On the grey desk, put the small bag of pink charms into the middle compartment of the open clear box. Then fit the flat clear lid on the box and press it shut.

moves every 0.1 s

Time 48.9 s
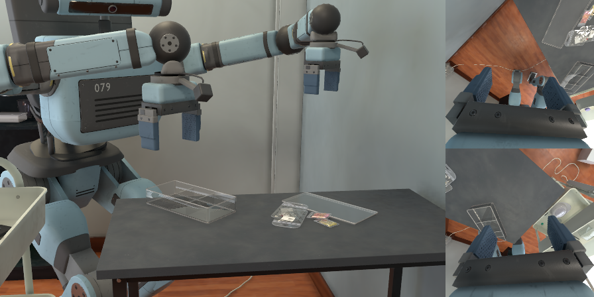C513 R477547472500600500436500424094e378516465 L565533567500600500436500424094e558500666

L500500500500500500488
L499503496499499499500
L498509489498498497476
L496518477497497495500
L494527464496495492488
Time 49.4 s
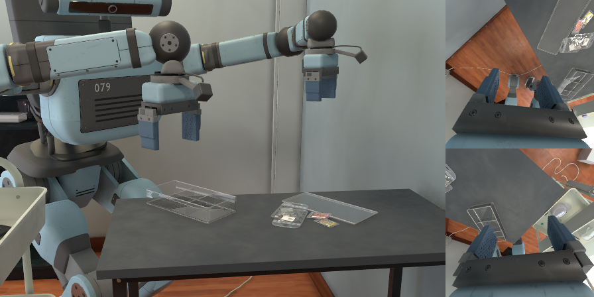C513 R477547472500600500436500424094e378516465 L564539560506600497439501421060e558501663

L492533456495494490500
L491535453493494489489e494510465
L491536452493493488500e491508462
L492536452493493488488
L491536452493493488500
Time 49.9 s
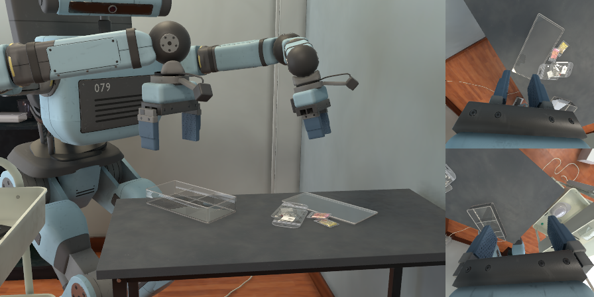C513 R477547472500600500436500424094e378516465 L559558534527595487450503414035e554507642

L491536453493493489488
L491536452493493489500e480516455
L492536452493493488500e476516454
L492535457493494489500e476520458
L493534464494495491500e477521465
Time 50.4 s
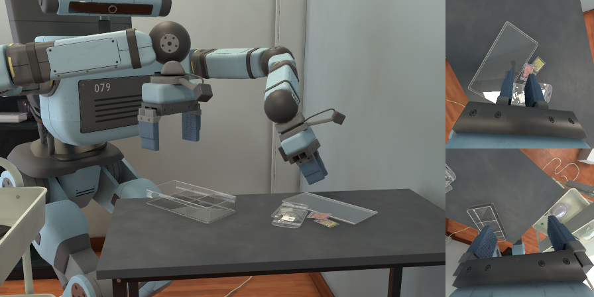C513 R477547472500600500436500424094e378516465 L554578509548586481461501408023e542517618

L496529476496497494500
L498521488498499496500
L500512496499499498500
hold
hold
L500499500
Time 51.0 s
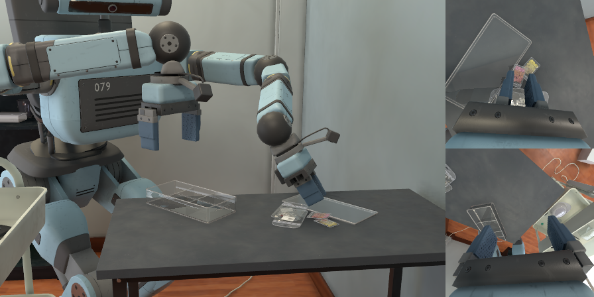C513 R477547472500600500435500424094e378515465 L553586504552583480464500407023e537523611

hold
L500501500
L500505500500501500500
L500510500
L500513499
L499514499500501500500
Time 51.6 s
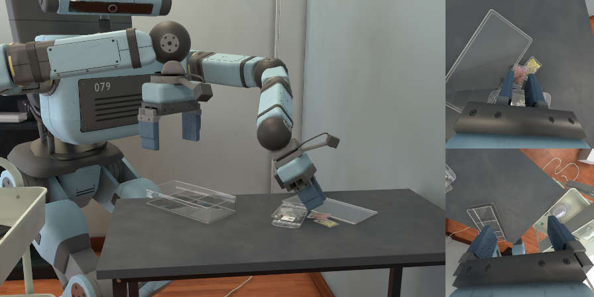C513 R477547472500600500436500424094e378515465 L553589504552583479463500407023e536526610

L499511500
L500508500
L500505500
L499504500
hold
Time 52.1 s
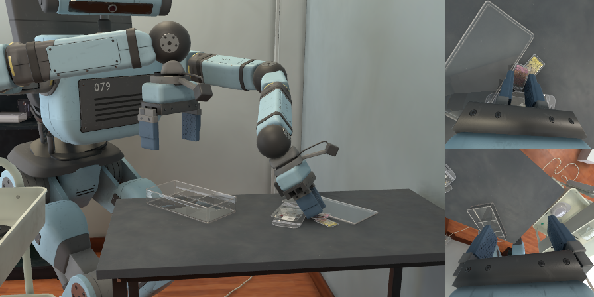C513 R477547472500600500436500424094e378515465 L553593504552583479462500407023e536528610

hold
L500503500500500500497
hold
hold
L500503500500500501497
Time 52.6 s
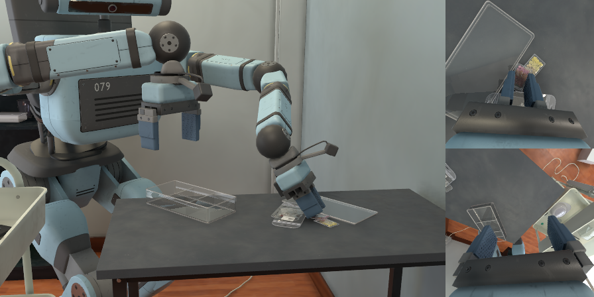C513 R477547472500600500436500424094e378515465 L553593504552583479462500407020e536528610

hold
L500503500500500500497
hold
L500503499500500500497
hold
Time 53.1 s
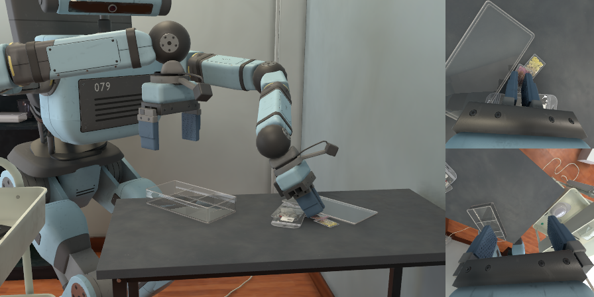C513 R477547472500600500436500424094e378515465 L553593504552583479462500407011e536528610

L500503500500500501497
hold
L500503500500500500497
hold
hold
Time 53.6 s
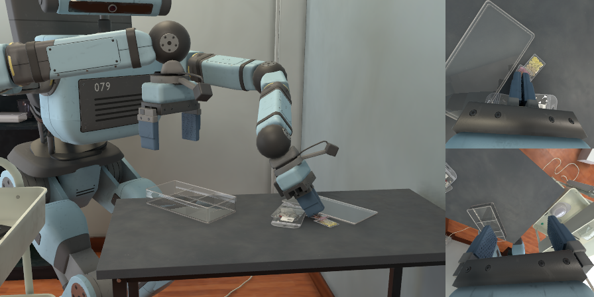C513 R477547472500600500436500424094e378515465 L553593504552583479462500407002e536528610

hold
hold
hold
hold
hold
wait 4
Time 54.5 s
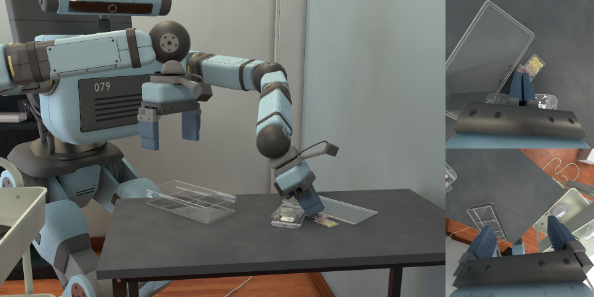C513 R477547472500600500436500424094e378515465 L553593504552583479462500407002e536528610

hold
L501499500e500495499
L502493500
L501481499
L499471500
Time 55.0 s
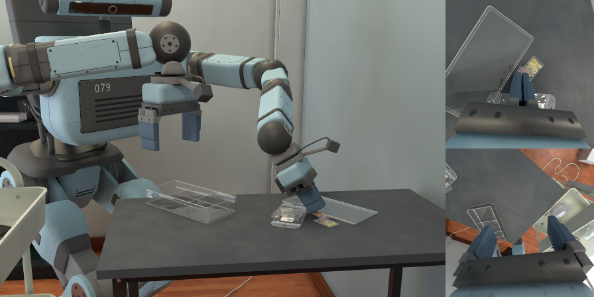C513 R477547472500600500436500424094e378516465 L553591504552583479462500407002e537525610

L489471503501501502500
L477476505502503504500
L461487508503505505500e503486504
L449496510504506506500e502491504
L444501511505507508500e501498502
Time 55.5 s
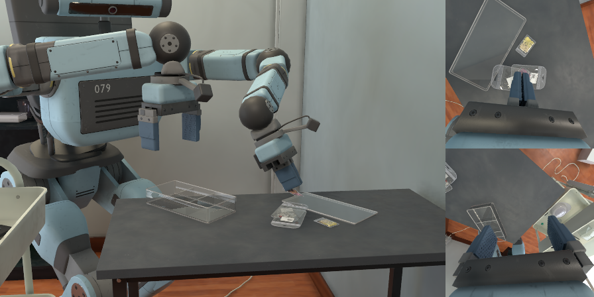C513 R477547472500600500436500424094e378516465 L537579508544587479456501410001e539518613

L443502512505507508500e499498499
L442503512505507508500e497501496
L441502512505507508500e496502495
L441502512505507509500e495503494
L441502512505507509500e492504490
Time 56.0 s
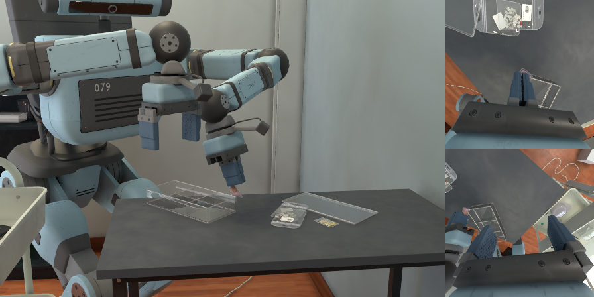C513 R477547472500600500436500424094e378516465 L509580514530594482445502416001e537518611

L443502512505507508500e491505489
L448502511504507507500e491507489
L461501508503505506500e493505492
L475501505502503504500
L488501502
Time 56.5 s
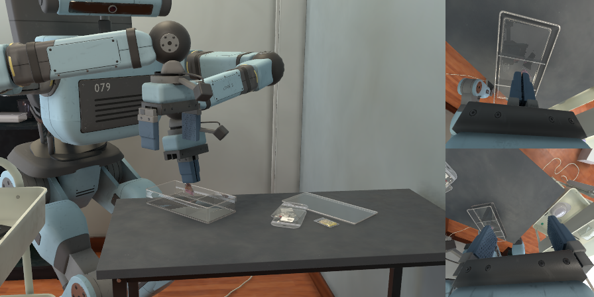C513 R477547472500600500436500424094e378516465 L482580520516598487436500423001e533520606

hold
hold
hold
hold
L500500500
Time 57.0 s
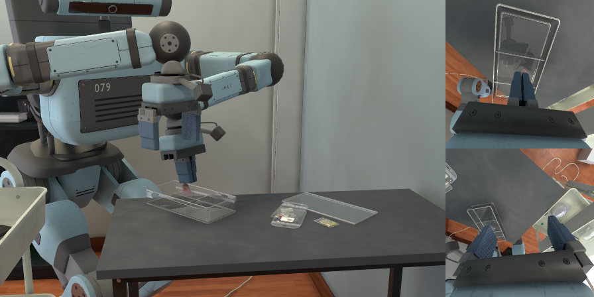C513 R477547472500600500436500424094e378516465 L481580520515598487435500424001e533521606

hold
hold
hold
hold
hold
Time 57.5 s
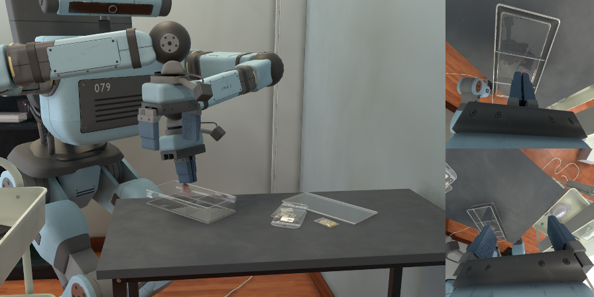C513 R477547472500600500436500424094e378516465 L481580520515598487435500424001e533521606

hold
hold
hold
hold
hold
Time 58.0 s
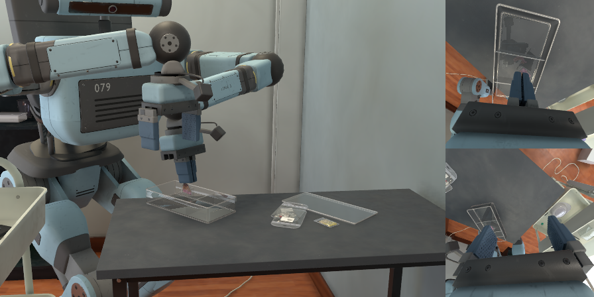C513 R477547472500600500436500424094e378516465 L481580520515598487435500424001e533521606

hold
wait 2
L500504500
L500509500
L500515500
L500520500
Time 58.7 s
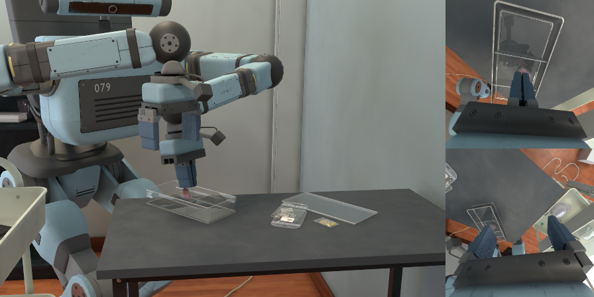C513 R477547472500600500436500424094e378516465 L481584520515598487435500424001e533523606

L500520500
L500516500
L500510500
L500506500500500500527
hold
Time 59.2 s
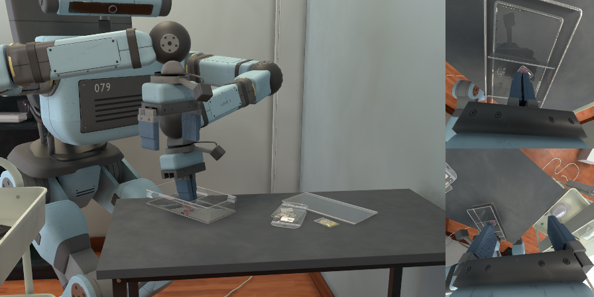C513 R477547472500600500436500424094e378516465 L481592520515598487435500424001e532528606

hold
hold
hold
hold
hold
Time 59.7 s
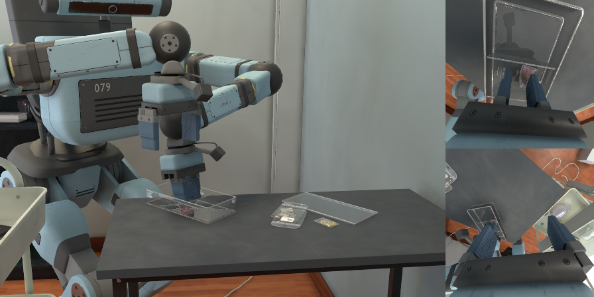C513 R477547472500600500436500424094e378516465 L481592520515598487435500424028e532528606

hold
hold
hold
hold
L500493500
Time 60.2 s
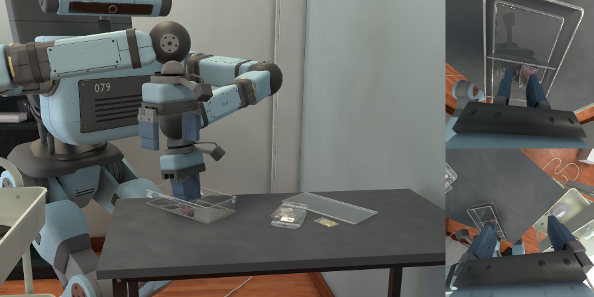C513 R477547472500600500436500424094e378516465 L481592520515598487435500424028e532528606

L501485500e501487500
L505476500
L512471500501500501509
L528478499501501502500
L542491499502502502514
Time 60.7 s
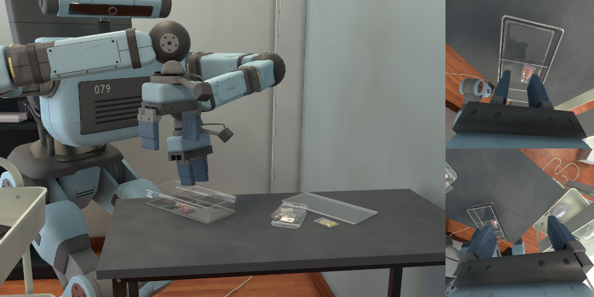C513 R477547472500600500436500424094e378516465 L487580520514598488435500424037e535521609

L553499498503502503500
L557504498503502503506e514502518
L559506499503502503500
L559506499503502503505
L559506499502502503500
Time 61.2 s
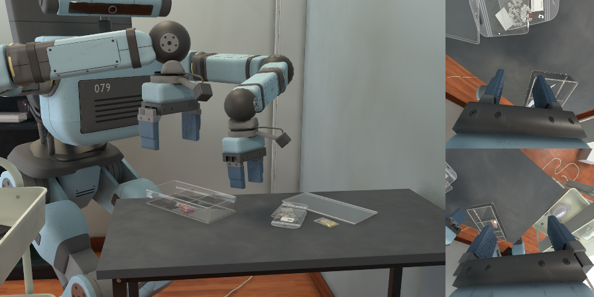C513 R477547472500600500436500424094e378516465 L518582519507599493432500427053e542524618

L559505498502502502506e504504506
L559505499503502502500e501503502
L558505499503502502500e498505497
L557506498502502503500e496507494
L553505498502502502500
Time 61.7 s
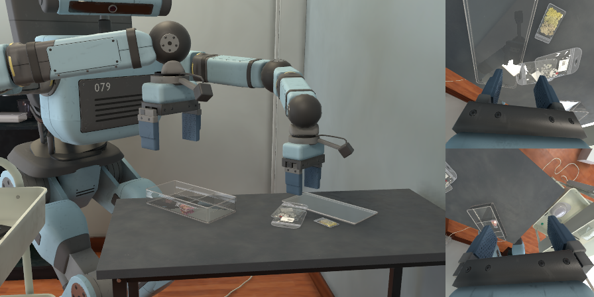C513 R477547472500600500436500424094e378516465 L550585518501600498429500430059e542527618

L539503499502502501500
L524501499501501501503
L511501500
hold
L500500499
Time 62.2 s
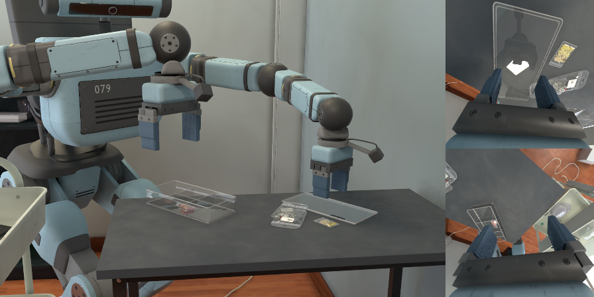C513 R477547472500600500436500424094e378516465 L563586518499600500428499431062e540529615

hold
hold
hold
L500505500
L500511500
L500517500
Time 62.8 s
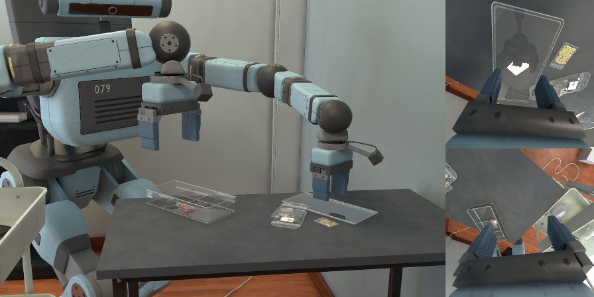C513 R477547472500600500436500424094e378516465 L563588518500600500428500431062e539530614

L500519499
L500516500
L500511502500499500500
L501505507500496500500
L502504513500492500500
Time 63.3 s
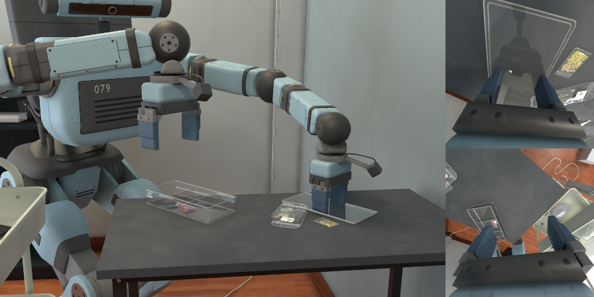C513 R476547472500600500436500424094e378516465 L563594518500600500429500429062e539534615

L503504521500487500500
L503504527500484500500e520497530
L503504530500482500500e520496531
L503504531500481501500e518499532
L503504531500481501500e516500533
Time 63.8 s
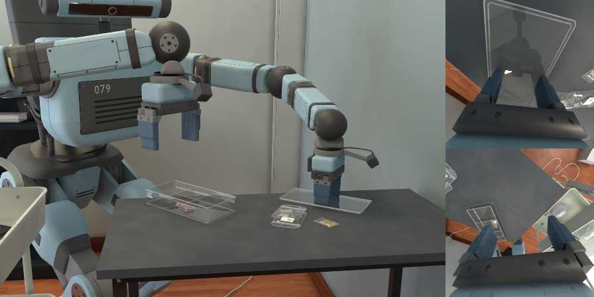C513 R476547472500600500436500424094e378516465 L564594532500600500453500412062e549532630

L503504531500482500500e515498530
L503504529500483500500
L502504525500485501500
L502502518500490501500
L501499512500494501488
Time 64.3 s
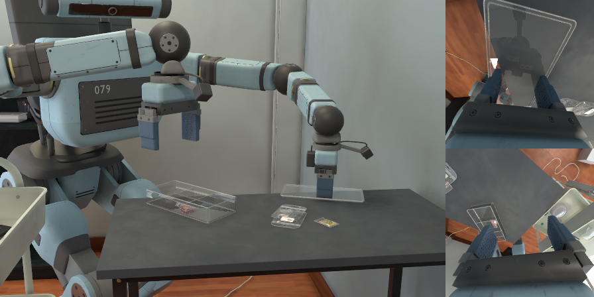C513 R477547472500600500436500424094e378516465 L566594545500600500479500402062e555531643

L501494508496497501500
L501489509490500502477
L502488514481502504500
L503491519474502505495
L503494522470502506500e506517568
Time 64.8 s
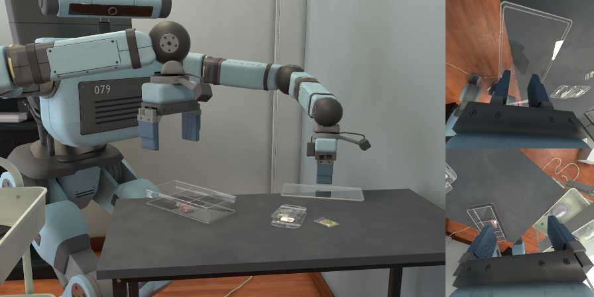C513 R477547472500600500436500424094e378516465 L567590552494596474481473406034e560534663

L502496522468502507500e501520566
L502499518468502507500
L502503513468502507500
L502506508468501507500
R500500500 L501509506468500507500
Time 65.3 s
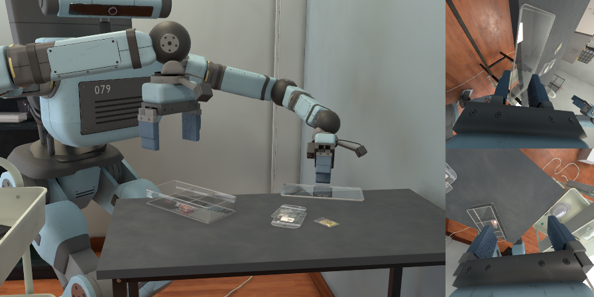C513 R477547472500600500436500424094e378516465 L568590560483568429484427434034e557549693

L501510506469500508500
L502510506470500507500e473556517
L501508503471499506500
L501507502473499506500
L500506501480500505500
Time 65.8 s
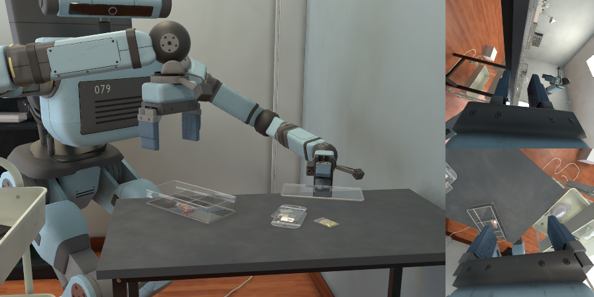C513 R477547472500600500436500424094e378516465 L568594563477513404497401488034e541580700

L501504500487500503500e475535490
L500502499493500502500
hold
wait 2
R500500500
hold
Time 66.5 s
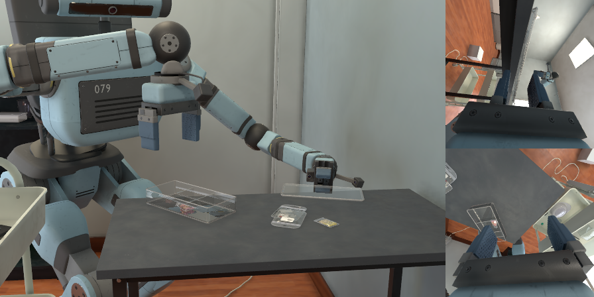C513 R477547472500600500436500424094e378516465 L569595563477500403500400500034e535590698

L499500499500499500500
L498500496500498500500
L497500493500498500500
L496500489500498500500
L496500489
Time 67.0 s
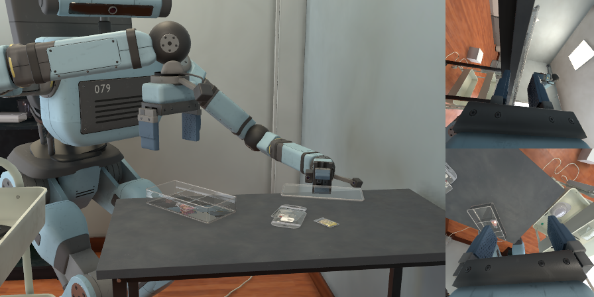C513 R477547472500600500436500424094e378516465 L568595561479500402500400500034e534590696

L497500491500499500500
L499500495
hold
hold
L500500500500500500495
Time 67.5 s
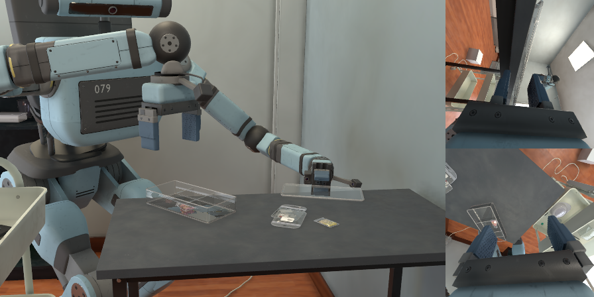C513 R477547472500600500436500424094e378516465 L566595558481500402500400500034e534591694

hold
hold
L500500500500500500495
hold
L500500500500500500495
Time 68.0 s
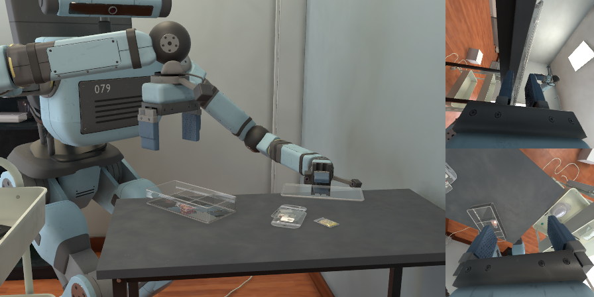C513 R477547472500600500436500424094e378516465 L566595558481500402500400500019e534591694

hold
L500500500500500500495
hold
L500500500500500500495
hold
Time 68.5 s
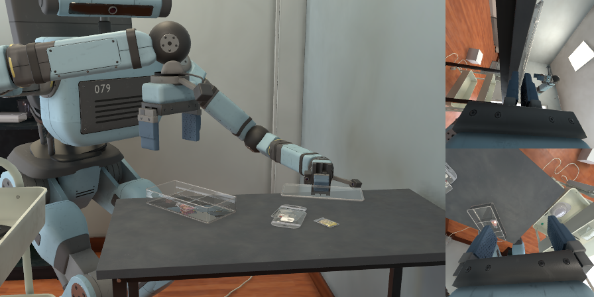C513 R477547472500600500436500424094e378516465 L566595558481500402500400500009e534591694

L500500500500500500497
hold
hold
hold
L500500500500500500497
hold
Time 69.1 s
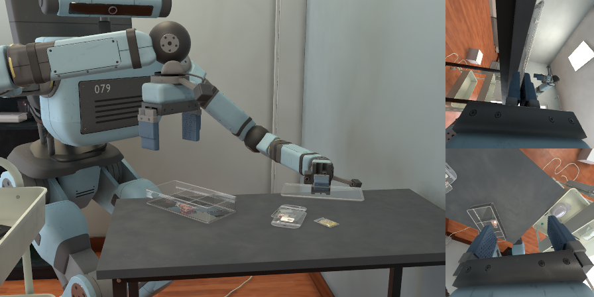C513 R477547472500600500436500424094e378516465 L566595558481500402500400500005e534591694

hold
L500495500500500500504
L500488500
L500476500
L498467499500501500500
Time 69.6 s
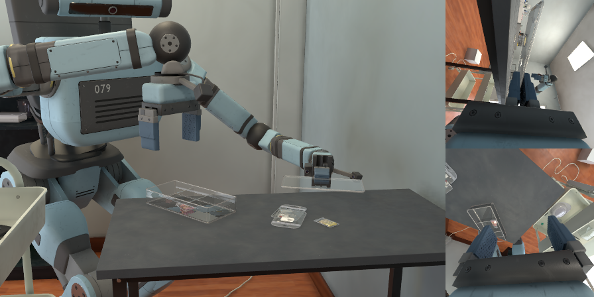C513 R477547472500600500436500424094e378516465 L566587558481500402500400500005e536588695

L489465496501503499500e516478504
L478469492502505499500e517477502
L464479486503507499500e515480496
L453488482504509498500
L448492481505511497500
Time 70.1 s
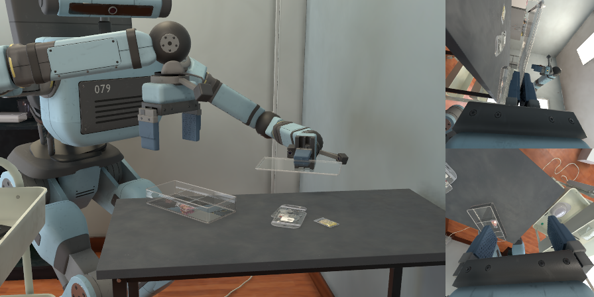C513 R477547472500600500436500424094e378516465 L548575551469506405497400494005e544577694

L446494480505512497500
L446496480505511498500
L447498480505510498500e512483475
L448500481505510498500
L450502482505509498500
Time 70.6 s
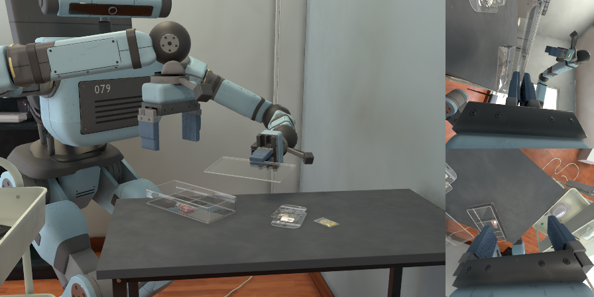C513 R477547472500600500436500424094e378516465 L519574540451517415490401486005e550569681

L450504482504509498500
L451505482504509498500
L452504482504508498500e503488465
L456503484504507498500e502486466
L467503488503506499500e500491474
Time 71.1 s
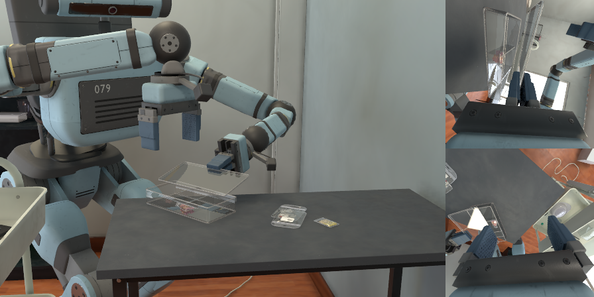C513 R477547472500600500436500424094e378516465 L493576531440525424484403481005e552564663

L479502492501504499500
L490501497501502500500
hold
L500500500
hold
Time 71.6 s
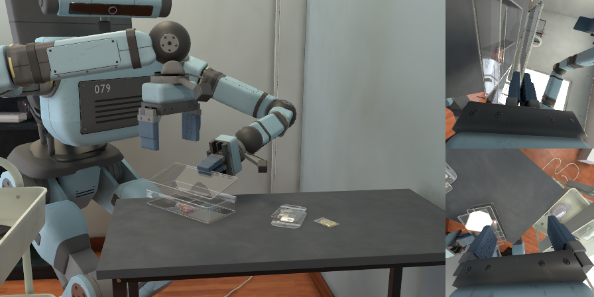C513 R477547472500600500436500424094e378516465 L489577530438526426484403480005e551562658

L500500500499500500490
L500502499
L500504499500500500500
L499507498
L499508498
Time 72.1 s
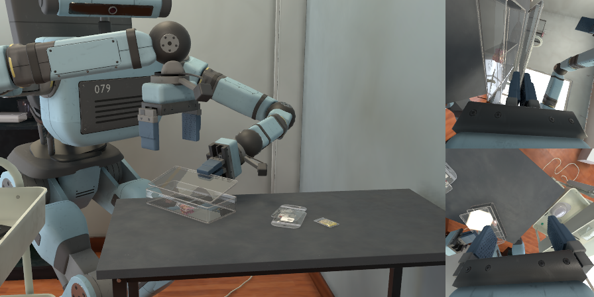C513 R477547472500600500436500424094e378516465 L489579529438526426483403480005e551564658

L499507499
L500504500
hold
L500500500500500500540
L500500500500500500540
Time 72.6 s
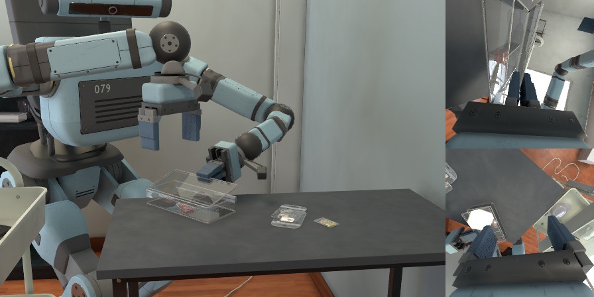C513 R477547472500600500436500424094e378516465 L489581529438526426483403480017e550566658

L500500500500500500540
L500500500500500500533
hold
hold
hold
hold
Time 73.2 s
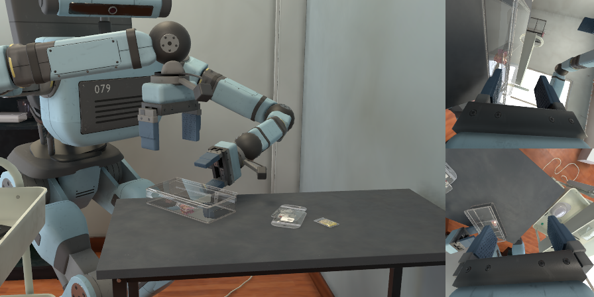C513 R477547472500600500436500424094e378516465 L489581529438526426483403480061e550566658

L502499502501500499477
L503497504503500498460
L504493505507500494460
L503490504512500490464
L499491499517500486500
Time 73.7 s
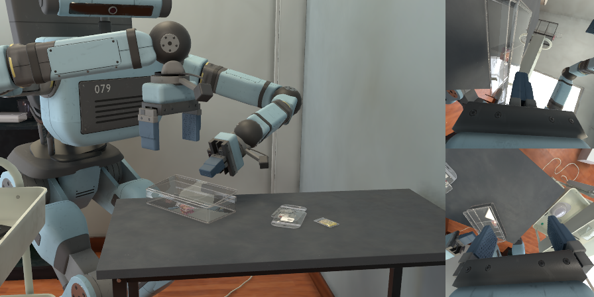C513 R477547472500600500436500424094e378516465 L490578531442543431473409467000e555551656

L492495492521501483500e504418458
L486503483522501482500e491428446
L482510477521500483500e479444440
L483513479517499486500e476464447
L487513485512499489500
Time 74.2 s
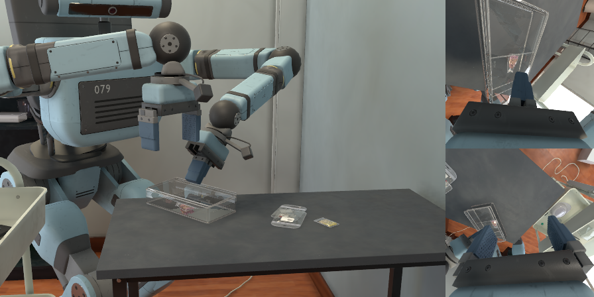C513 R477547472500600500436500424094e378516465 L482581521460579453449438440000e549518629

L493511492506500494500
L497509497502500498500
L499506499501500500500
L498503497
L496503496
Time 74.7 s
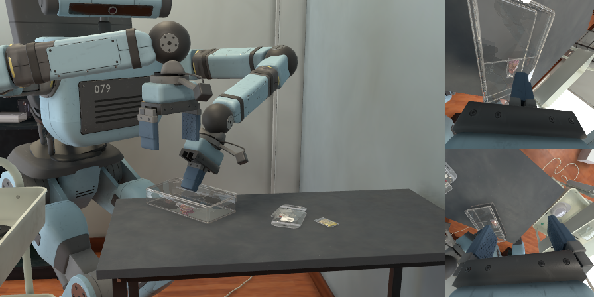C513 R477547472500600500436500424094e378516465 L480584519463582456447443437000e545517623

L496503496
L497505498
L499507499
L499510499
L499512499
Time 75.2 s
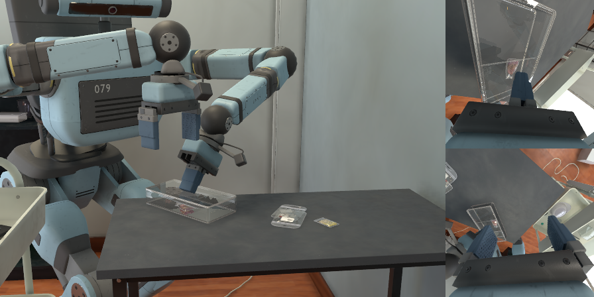C513 R477547472500600500436500424094e378516465 L480585519463582456447443438000e545517622

L499513499
L499514499
hold
hold
L499508499
L499500499e499495499
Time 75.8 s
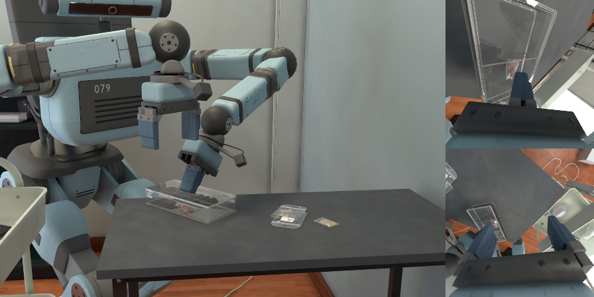C513 R476547472500600500436500424094e378516465 L480586519463582455447442438000e545518622

L499486499e499487500
L500471500500500500540
L504462506500500500540
L509462512500500500540
L514466516500500500540e510483522
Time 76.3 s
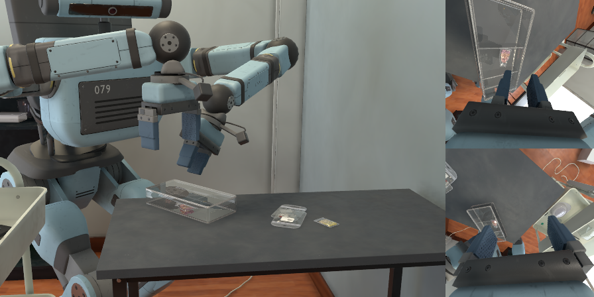C513 R477547472500600500436500424094e378516465 L481573520463582456447443437032e547510626

L516471519500500500540e510484524
L513478516500500500533e508487521
L508486510
L504494504
hold
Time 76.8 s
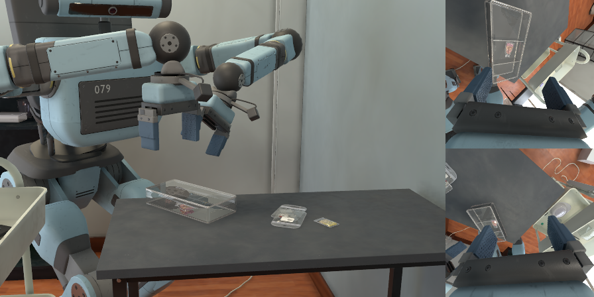C513 R477547472500600500436500424094e378516465 L488560528463582456447443437094e550504635

hold
hold
hold
hold
hold
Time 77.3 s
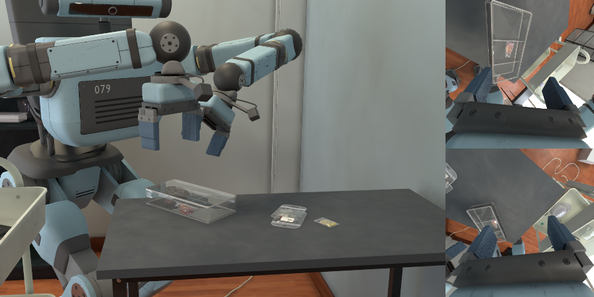C513 R477547472500600500436500424094e378516465 L488560528463582456447443437094e550504635

L500500500
hold
hold
hold
hold
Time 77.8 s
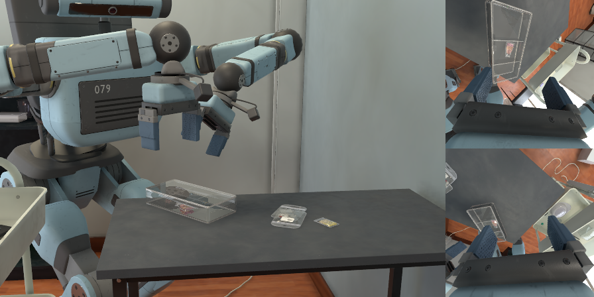C513 R477547472500600500436500424094e378516465 L488561528463582456447443437094e550504635

done
